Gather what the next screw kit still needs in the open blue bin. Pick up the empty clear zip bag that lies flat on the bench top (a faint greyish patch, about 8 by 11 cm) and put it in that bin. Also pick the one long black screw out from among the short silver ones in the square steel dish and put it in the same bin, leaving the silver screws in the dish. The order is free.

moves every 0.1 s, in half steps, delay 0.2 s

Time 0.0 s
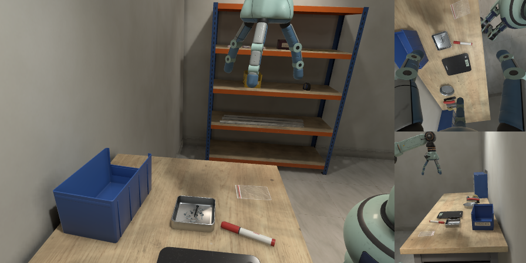C522 R531521379500600500564500423142t500418647i571541647m429541647e612489377

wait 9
R499502502t500501500i499500500m501500500
R504512508500506500500t500512500i490494500m510494500
R508526515500514500500
R512546529500526500500t500510499i491495499m509495499
R515562540500540500500t500507499i491495499m509495499
R518568543500550500500t500506500i490495500m510495500
R518570543500556500500t500505500i490494500m510494500
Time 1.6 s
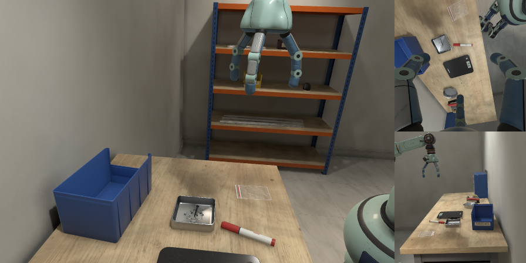C522 R533528384500600500552500414121t500431647i559534647m441534647e618487378

R516566543502558501500t500506500i489494500m511494500
R515562540502558501500t500507500i490494500m510494500
R514558536500556500500t500508500i490494500m510494500
R514556536500558500500t500509500i490494495m510494495
R515556534500558500500t500509500i490494492m510494492
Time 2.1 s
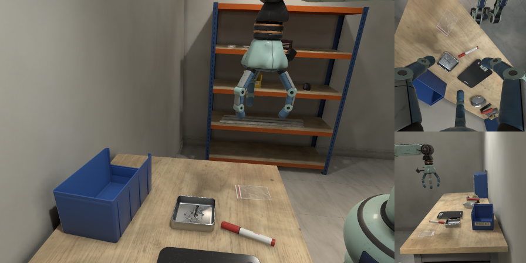C522 R537546395500600500501500400090t500442646i544525647m456525647e623486378

R515554534501556498500t500509500i488493487m512493487
R513552533503556499500t500511495i496497494m504497494
R513554533502558501500t500512492i497498494m503498494
R513554533500558500500t500512489i498499497m502499497
R514554536500558500500t500510493i497499498m503499498
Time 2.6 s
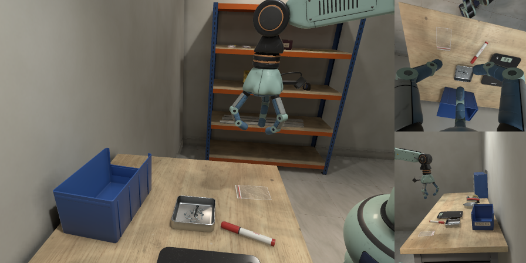C522 R541562405500600500449500414057t500458644i529517635m471517635e622486379

R514556536502556501500t500509499i491495495m509495495
R514558536502558501500t500499501i499500500m501500500
R514562536500556500500t500499497i502501501m498501501
R514568536500556500500t500501497i498499499m502499499
R514574536500556500500t500500498i502501501m498501501
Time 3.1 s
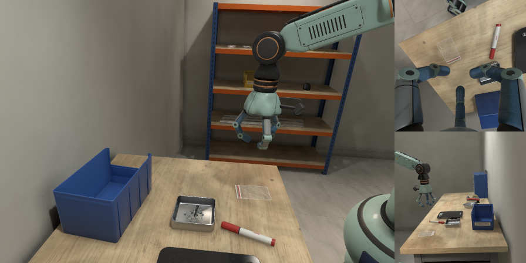C522 R544577415500600500411500454041t500469637i524514631m476514631e619487381

R515582534502554501500t500500499
R511580526502544501500
R505570516500530500500t500500499
R504550508500516500500
R501528503
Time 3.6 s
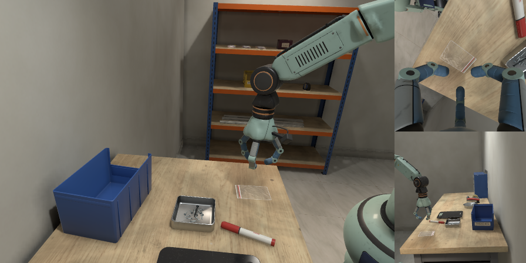C522 R548598423500600500400500499045t500469633i526515633m474515633e610490387

R501512498
R501504498
hold
hold
R499516502
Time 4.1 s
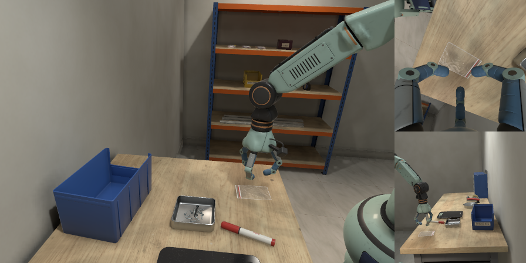C522 R548604424500600500400500504045t500469633i526515633m474515633e608490387

R499534502
R499552504
R501562503
R501558503
R500544500
R500530500
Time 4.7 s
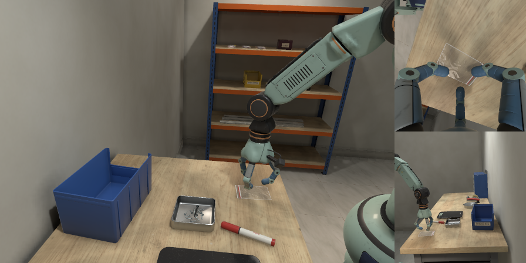C522 R548615424500600500400500504046t500469633i526515633m473516633e602493390

R500520500
R500512500
hold
hold
Rt500503501i497498501m503498501
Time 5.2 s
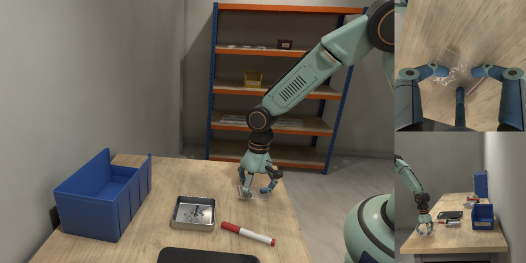C522 R548621424499600500400499503044t500470632i526515631m474515631e598496392

hold
Rt500505501i497498501m503498501
Rt500504501i497498501m503499501
Ri497498501m503499501
Rt500502501i497499501
Ri497499502m503499502
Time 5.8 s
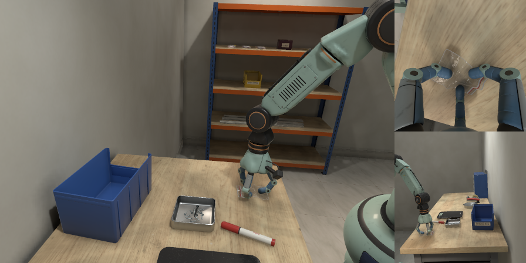C522 R548622424500600500400500503033t500476631i521512631m479512631e598496392

Rt500502502i497499502m502499502
Rt500502502i497498502m503498502
Rt500503501i497498501m503498501
Rt500503501i497498501m503498501
Ri497498501m503498501
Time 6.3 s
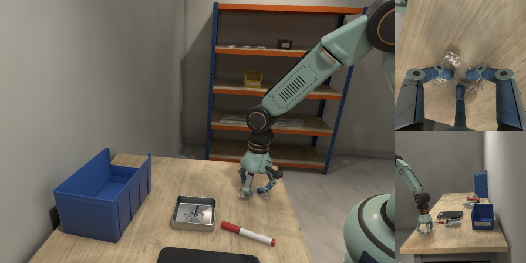C522 R548621424500600500400500503022t500480631i516509631m484509631e598496392

Rt500502501i497498501m503498501
Rt500502502i497498502m503498502
Rt500503501i497498501
Rt500503502i497498502m503499502
Rt500503501i497498501m503498501
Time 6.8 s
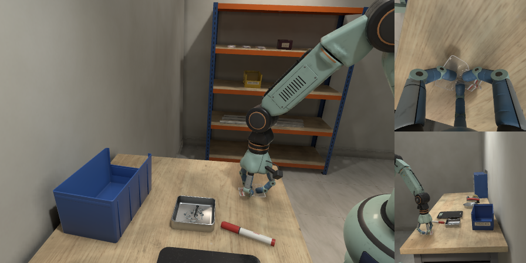C522 R548621424500600500400500503010t500485631i510506631m489506631e598496392

Rt500503501i497498501m503498501
Rt500503501i497498501m503498501
Rt500503501i499500501m499501501
Rt500499501m500501501
Rt500501499i497498498m503499498
Rt500503498i494497496m506497496
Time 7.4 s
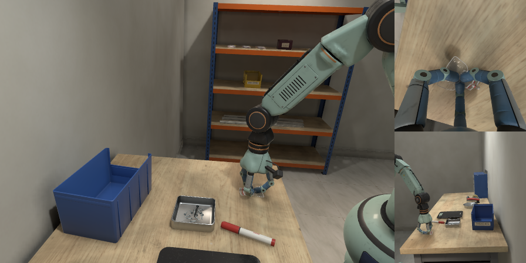C522 R548621424499600500400499503003t500489631i507504632m491505632e598496392

Rt500504498i493496496m507496496
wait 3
R501500498e496496501
R501488498e497482503
R500470500e499468504
R498454499e504458501
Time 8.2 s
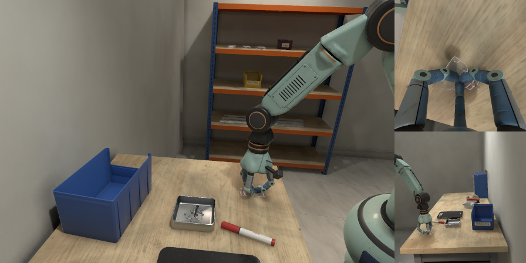C522 R548620424500600500400500504002t500489632i507504632m492504632e598494392

R498444499e509452499
R498450499e506454500
R498458499e501458503
R498460499e499458504
R500460500e499456504
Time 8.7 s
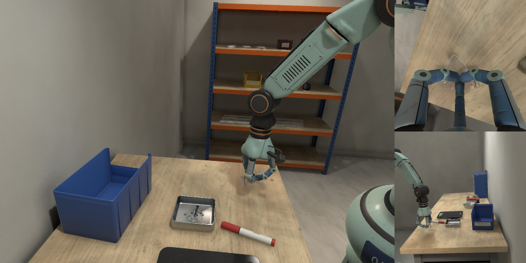C522 R547607424500600500400500504002t500489632i507503632m492504632e599482392

R501458498e499454504
R499460497e496454505
R498460499e496454507
R500462500e495454509
R502466501e493454510
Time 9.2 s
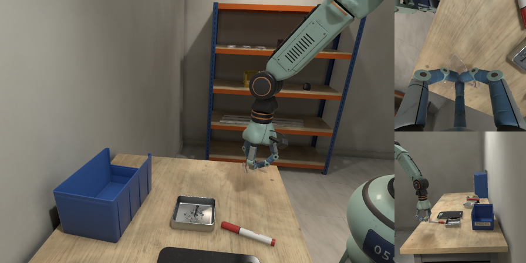C522 R547596424500600500400500504002t500489632i507503632m492504632e598470393

R502476501e489458515
R503488503e490474512
R503500503
hold
hold
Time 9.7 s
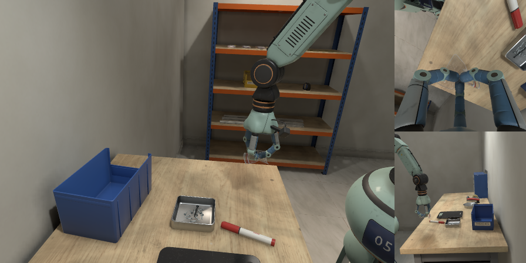C522 R547591424500600500400500504002t500489632i507503632m492504632e596462396

hold
hold
hold
hold
R500484500500502500500
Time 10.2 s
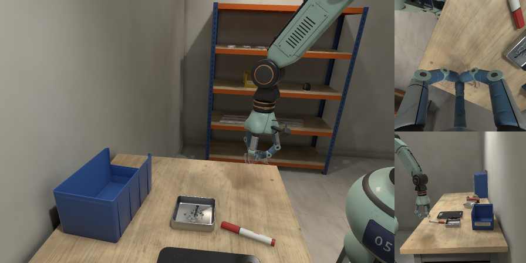C522 R548591424500600500400500504002t500489632i507503632m492504632e596462396

R492466498499506502500
R472450495496510505500
R450440491494514506500
R425450485492520506500
R407468481489524507500
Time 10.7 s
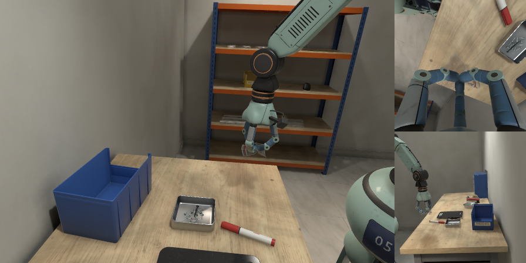C522 R542581423497600498401497511002t500489632i507503632m492504632e600460394

R397484480487526508500
R395490480486528510500
R401494482486530510500
R403494480484530510500
R403494480484530512500
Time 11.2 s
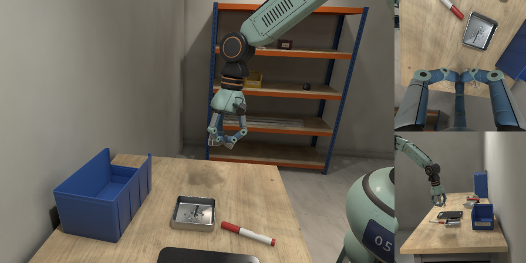C522 R515575417489599489407493536002t500489632i507503632m492504632e589466395

R407496483484528510500
R409496484482528509500
R407496481481530509500
R407496481481530507500
R407496481481528507500
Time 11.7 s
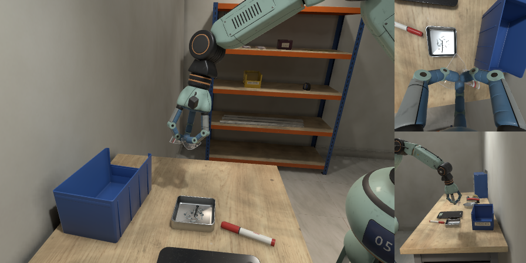C522 R489574411477595478421495561002t500489632i507504632m492503632e577476398

R403502480481528507500
R404510478479528506500
R403524474479526506500
R410540467481524507500
R419558464482524505500
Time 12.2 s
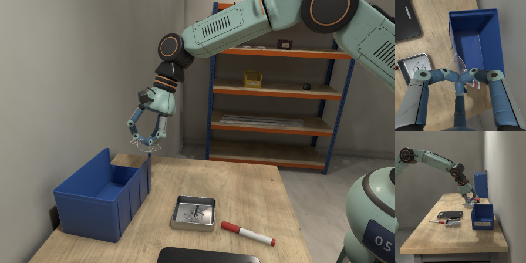C522 R463575404467589468439506579002t500489632i507504632m492503632e563494400

R430570461482522503500
R444580464486516504500
R456580467491512503500
R465568470493508502500
R476550478
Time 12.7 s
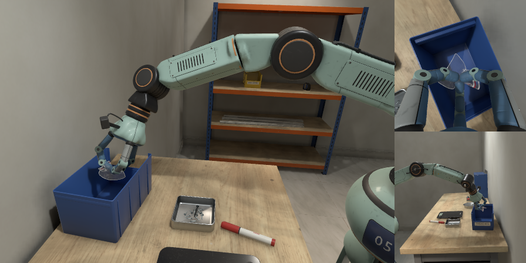C522 R446594394461584462453517587002t500489632i507504632m492503632e552518399

R482538484
R487528489
R491516495
R496506499499500502500
R500500500
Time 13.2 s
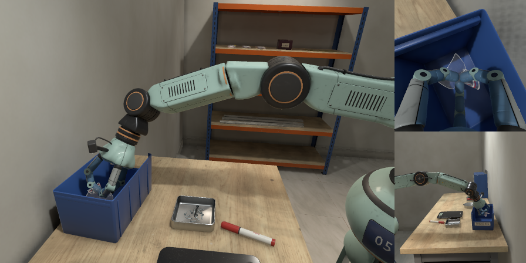C522 R441603390460583462454518587002t500489632i507504632m492503632e549530397

hold
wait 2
Rt500501498i497499497m503500497
Rt500494500i506504500m495504500
Rt500489501i511507501m490507501
Ri512507502m489507502
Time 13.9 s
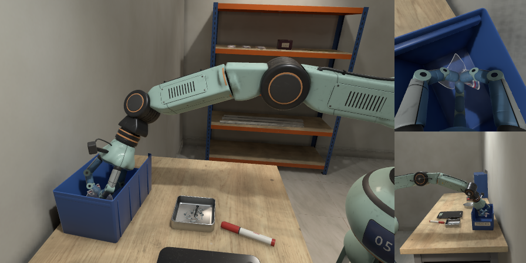C522 R441603390459583462454518587002t500489632i507504632m492503632e549529397

Ri508505501
hold
Rm499501500
R500498500
R503492503
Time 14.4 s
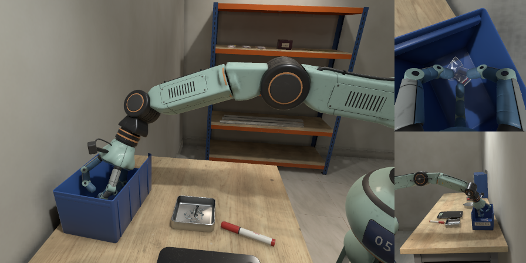C522 R441603390459583462454518587028t500478633i519511633m481511633e549529397

R510482509
R516468516
R523454520
R531440527
R538428533
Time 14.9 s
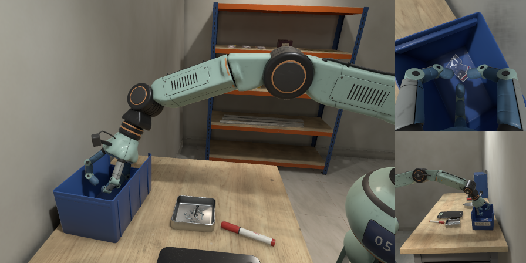C522 R444596393459583462454518587028t500478633i519511633m481511633e552520398

R536428532
R531436529
R523454522
R515468513
R506486506
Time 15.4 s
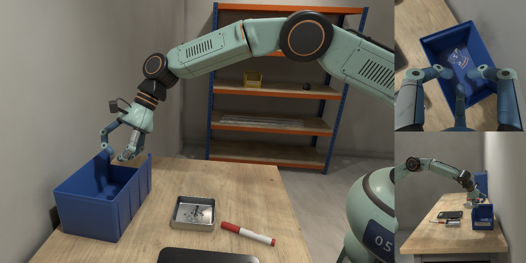C522 R453579401459583462454518587028t500478633i519511633m481511633e559502401

R501496503
hold
R500500500
R503502499t500505500i496497500m504497500
R513504498504496499500
R528510496509492499500t500505500i496497500m505497500
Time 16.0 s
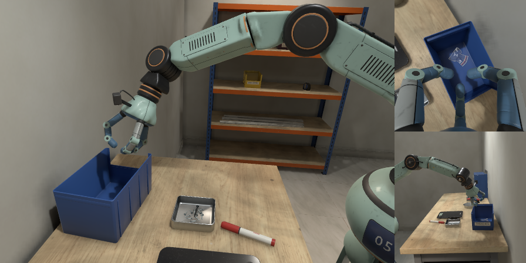C522 R454577402459583462454518587027t500479633i519511633m482511633e560501401

R551516491518482497500t500504500i496498500m504498500
R567524487526470496500t500501499i497499498m503499498
R574526485533462496500t500501500i498499500m502499500
R574526485534458492500t500501499i497499498m503498498
R572526485535454488500t500499501i501500501m499500501
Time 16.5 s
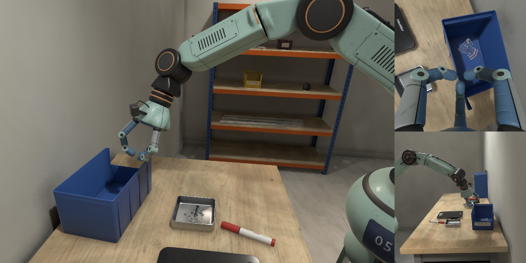C522 R469583400468590471437503577014t500485632i513508632m487507632e565490397

R571526487534452485500t500502499i498499499m502499499
R569528486530452484500t500500501i501500501m500500501
R567530486528452484500i500500501m499501501
R569540486527452481500m499501501
R567546487525452481500
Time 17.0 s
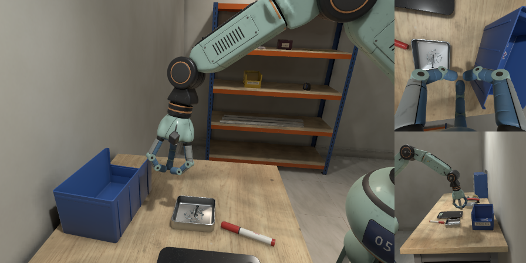C522 R489590397487599489409493542012t500485633i513507632m488507632e569483389

R555554490520460483500
R538556493513472485500
R521544498507486492500
R508528500
R502514501
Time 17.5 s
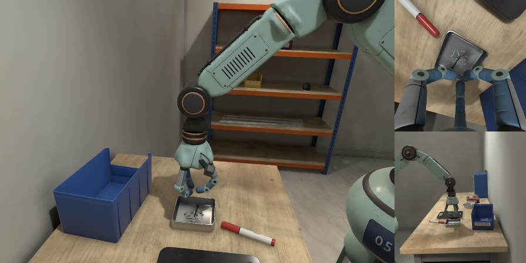C522 R502604395501600503401501511013t500485633i513507633m488507633e567485385

hold
hold
hold
R501512498
R499524496
R499540496500498500500
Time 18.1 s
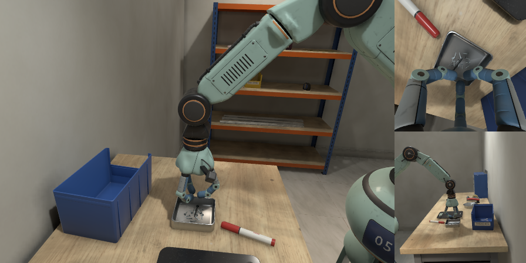C522 R502606395501600503401501511013t500485633i513507633m488507633e566487384

R499548497
R499540497
R500526500
R500518500500500500500
R500516500
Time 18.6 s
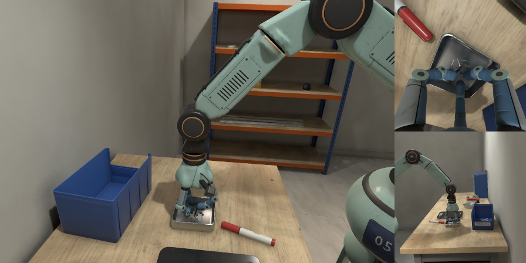C522 R502616394502600503401501510013t500485633i513507633m488507633e562493384

R500516500
R500514500
hold
hold
hold
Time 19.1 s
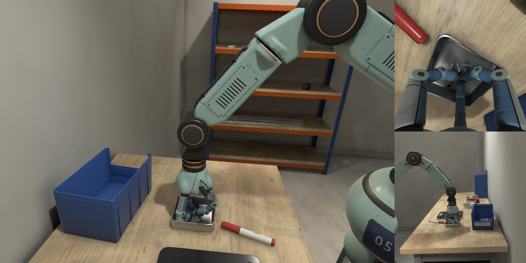C522 R502619394502600503401501510012t500486632i512507631m488507633e561495385

Rt500504501i497499502m504497500
hold
Ri497498501m504497500
R500506500t500503501i496497499m499500500
Rt500503501i495497499
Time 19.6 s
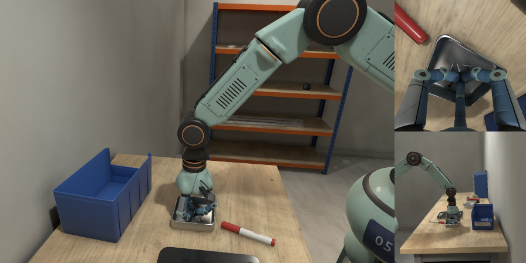C522 R502619394502600503401501510005t500490631i509506633m491505632e561495385

Rt500503502i496497500
Rt500503502i497497500
Rt500499501i499497499m502499500
Rt500501499i496495496m506497497
Rt500502499i495495495
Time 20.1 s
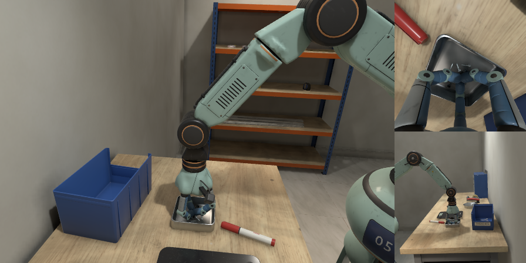C522 R502619394502600503401501510001t500494632i506506634m490506632e561495385

hold
hold
R500500500
R500492500
R500486500t500501500i497496498m502499499
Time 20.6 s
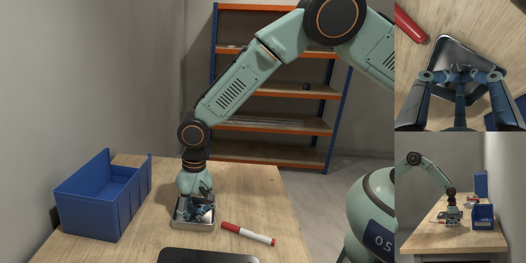C522 R502619394502600503401501510000t500494631i505505633m492504632e561495385

R500480500t500500499i497497498
R500468500
R500456500
R500446500i497498497
R502446501t500501500
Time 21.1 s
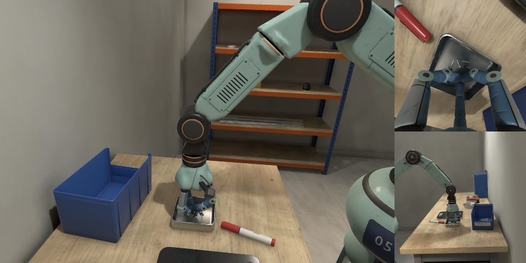C522 R502613394501600503401501510000t500493632i505504633m492504632e564490384

R500456500
R500472500
R500486500
hold
hold
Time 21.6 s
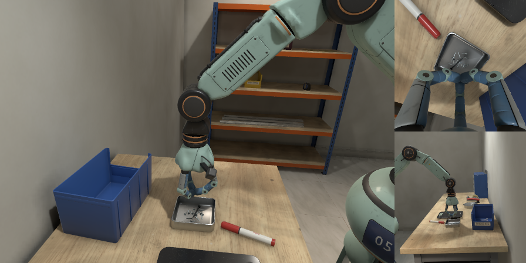C522 R502602394501600503401501510000t500493632i505504633m492504632e568485384

R501502503500496500500
R503504505500490500500t500499500i500499498m501500499
R505504506500484500500t500495500i504502499m498502500
R504506508500476500500t500493501i507503500m496503501
R504506508500472500500t500494501
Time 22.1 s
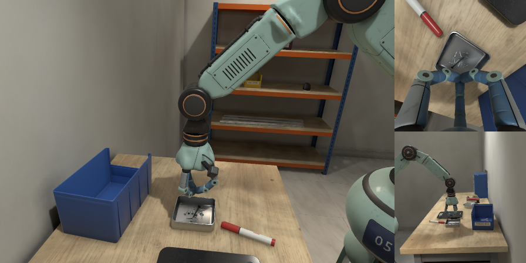C522 R502603395501600503400501503002t500491632i507505632m491505632e568485384

R506506508500470500500
R506506508500468500500
R504506508500468500500
R505506506498472499500t500501500
R505506506498478499500
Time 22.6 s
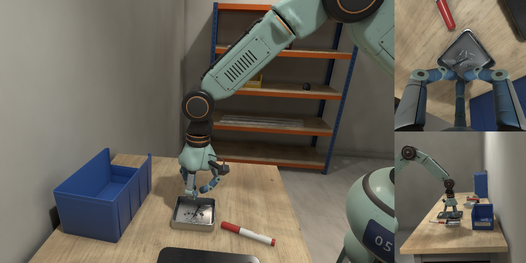C522 R503604397501600503403501475013t500485633i513507633m488507633e568484385

R503504505500486500500
R501502503500492500500
R501502503500494500500
R501502503500494500500
R501502503500494500500
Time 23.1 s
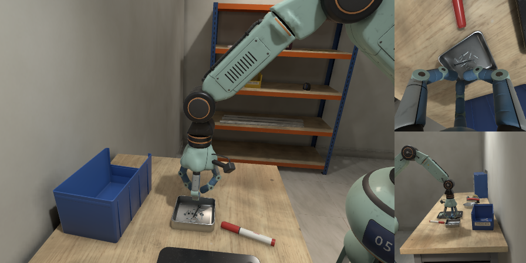C522 R504605398500600502407501462012t500486633i513508633m488507633e568485386

R501502503500496500500
hold
hold
hold
R500512500501498498500
R499526502499496496500
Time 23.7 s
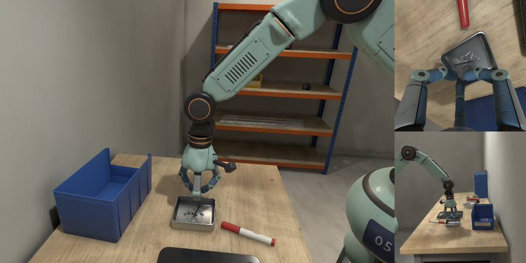C522 R504606399500600502409501459012t500486633i513508633m488507633e568485386

R499542502
R499550502499498497500
R500542500499498497500
R500530500
R500520500
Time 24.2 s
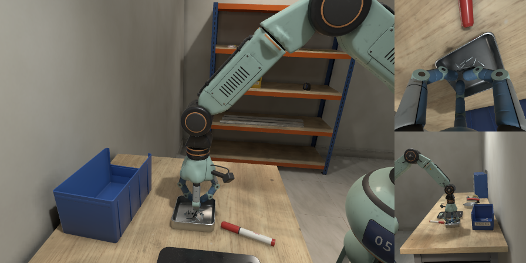C522 R504616399504600502410504457012t500486633i513507633m488507633e563492387

R500518500
R500516500
R500514500
hold
R501510503t500499501
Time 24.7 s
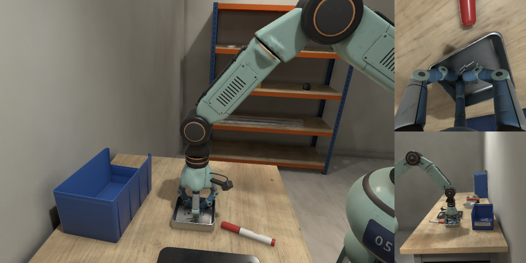C522 R504620399503600502410504457011t500487632i511507630m488507633e561494388

Ri502501503
Ri502501504
Rt500498501m500500499
Ri503501505
Rt500498502
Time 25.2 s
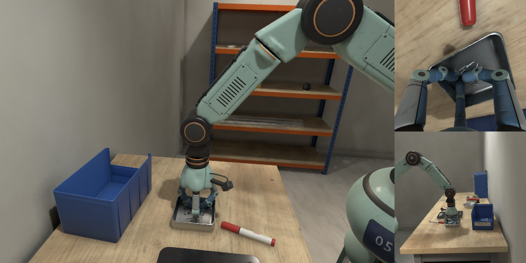C522 R504620399503600502410504457010t500487632i511506630m488507633e561494388

hold
Ri504502506
Ri504503506m500500501
Ri505503506
hold
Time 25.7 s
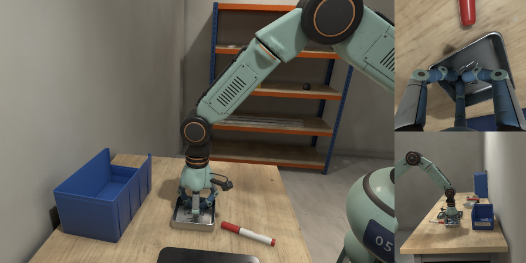C522 R504620399503600501410503457011t500486632i511506631m488507632e561494388

Ri505504507
Rt500498502i506504507
hold
hold
Ri507505507
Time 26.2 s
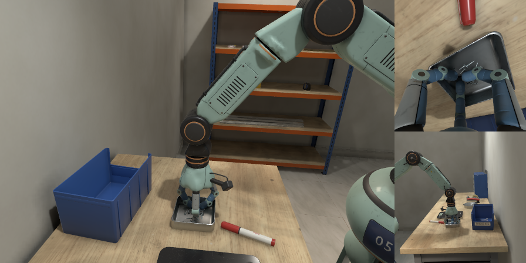C522 R504619399503600501410503457011t500486633i511506631m488507633e561494388

Rt500505501i499500504m505497500
Rt500505500i497499502
Rt500505500m505497500
Rt500498499i497498501m505497499
Rt500498500i498498502m501499499
Ri498498502
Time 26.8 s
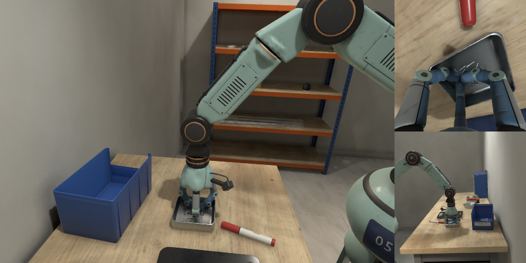C522 R504620399503600501410504457003t500490633i507505631m492505634e561494388

hold
Ri501501501m503499498
Rt500502499i499500500m506497496
Rt500503499m507497496
Ri498499500
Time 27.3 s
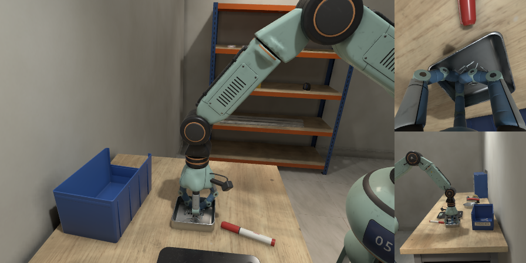C522 R504620399503600501410503457001t500489632i505502630m491504633e561494388

hold
hold
R502502501
R502496501
R502488501
R500480500t500502498
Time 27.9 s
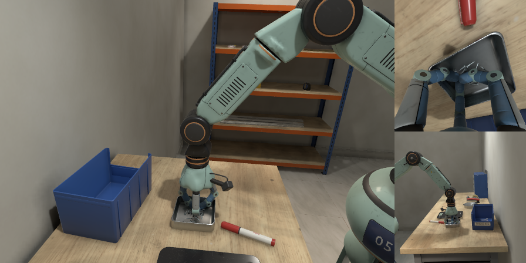C522 R504620399503600501410504457001t500489632i505503630m492504634e561494388

R500466500t500503498m507497495
R500452500i497499498
R500444500m506497496
R500444500
R500454500
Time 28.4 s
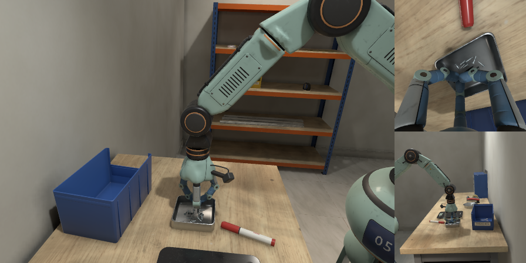C522 R504611399503600502410504457000t500490632i506502631m493504633e565488387

R499470502
R499486502
hold
hold
R498484499500506500500
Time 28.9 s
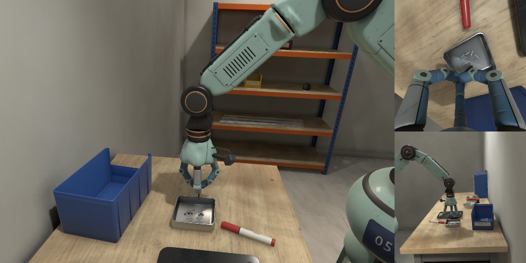C522 R504602399503600502410504457000t500490632i506502631m493503633e568484387

R492466500499512502500
R473448506500524506500
R454436513499536510500
R436438518498546512500
R422446522496556513500
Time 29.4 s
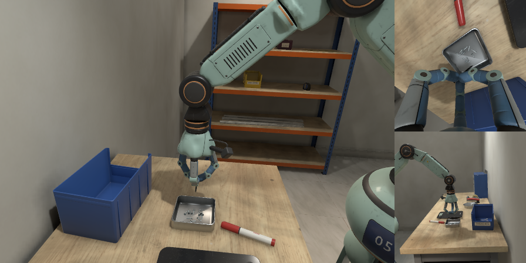C522 R500593400500600501405501470000t500490632i506502631m493503633e571481387

R420456521493558515500
R420462521493558517500
R422466522493558517500
R424474522491556516500
R418486520489558515500
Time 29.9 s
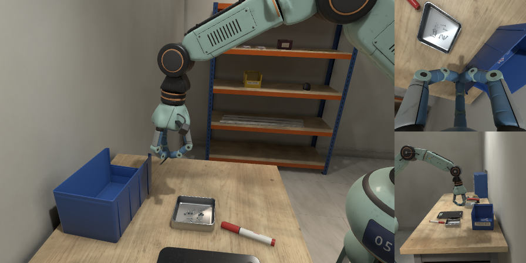C522 R479580405487599499403488522000t500490632i506502631m493503633e566488391

R414502519487558515500
R417532516484556516500
R427560511483554515500
R440584504483550514500
R452598500488542513500
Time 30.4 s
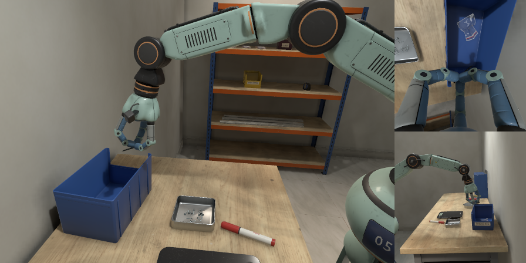C522 R457581410474597497431483570000t500490632i506502631m493503633e556506395

R461596498493524508500
R470588497
R478570497
R484548499
R488532498499500502500
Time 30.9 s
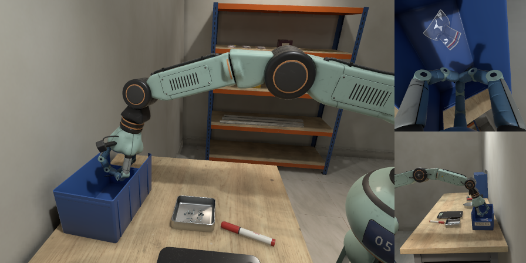C522 R445605410468595497452486587000t500490632i506502631m493503633e549529396

R490524499
R494514498
R498506499
hold
hold
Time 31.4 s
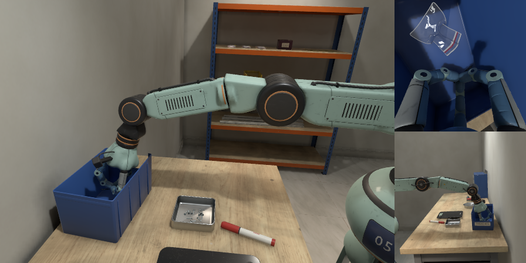C522 R443611409467594497452486587000t500490632i506502631m493503633e548539397

R500512500
R500522500
R500524500
R500520500
R500512500
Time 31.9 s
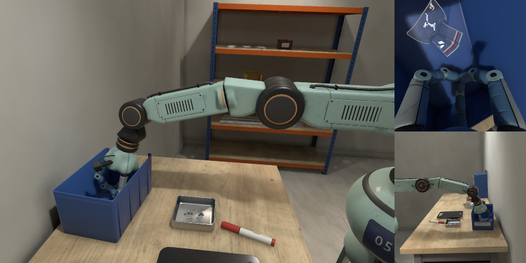C522 R443615409467594497452486587000t500490632i506502631m493503633e548541397

hold
hold
Rt500502499i497500499m504498497
Rt500501500i499500500m502499499
Rt500499500i501501500m499501500
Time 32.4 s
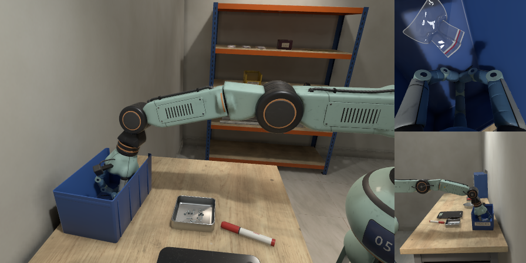C522 R443616409467594497452486587000t500490632i506502631m493503633e548543397

Rt500492500i508505501m491505500
Ri510506501m490506500
Rt500494500i508506501m492505500
hold
hold
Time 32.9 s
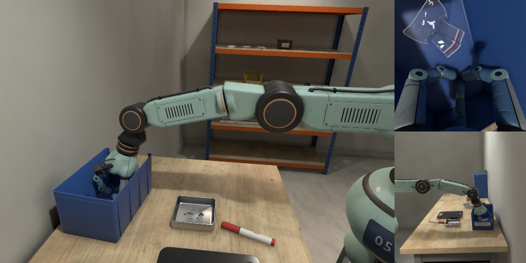C522 R443616409467594497452486587019t500482632i514507632m485509633e548543397

hold
hold
R500498500i501500500
R500490500
R500478500
R506460500
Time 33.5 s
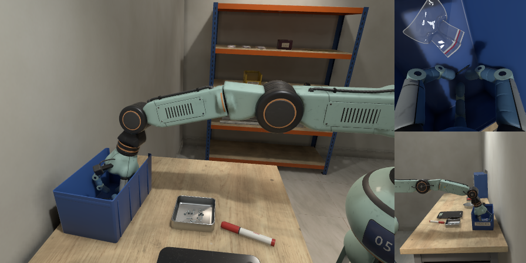C522 R443616409467594497452486587022t500481632i516509632m483510633e548542397

R512444502
R522424503
R531414501
R533406502
R535408503
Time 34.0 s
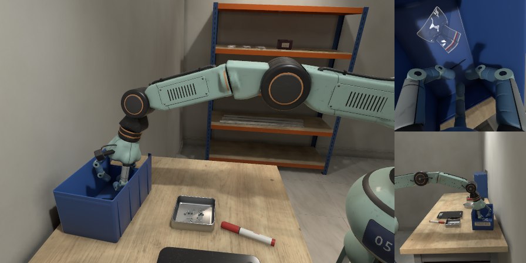C522 R446601410466594497452486587022t500481632i517509632m483510633e551519396

R539412502
R546414500
R554428496
R556440495
R544460493
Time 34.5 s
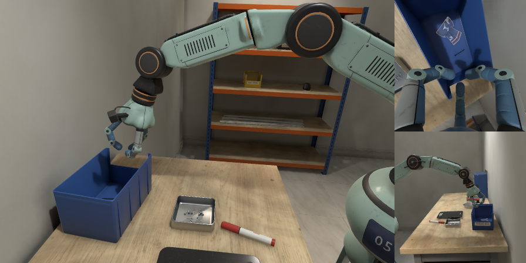C522 R457577410466594497452486587022t500481632i517509632m483510633e562494394

R529476494
R513492498
R504498499
hold
R500500500
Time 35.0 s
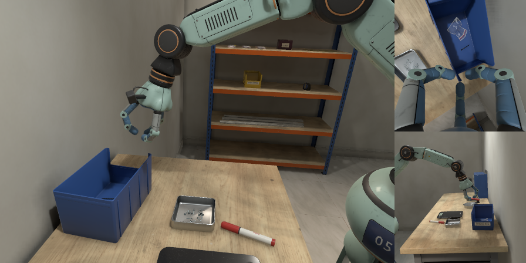C522 R466569409466594497452486587022t500481632i517509632m483510633e568485393

hold
hold
hold
hold
hold
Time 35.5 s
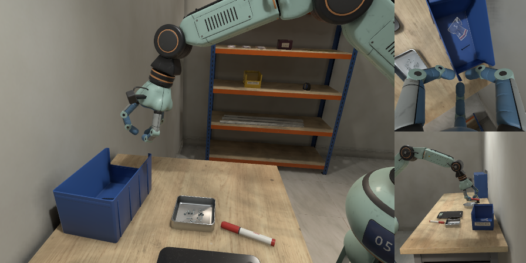C522 R466570409467594497452486587022t500481632i517509632m483510633e568485393

hold
hold
hold
hold
hold
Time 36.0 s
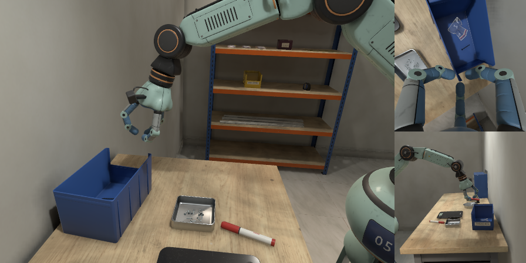C522 R466569409467594497452486587022t500481632i517509632m483510633e568485393

done
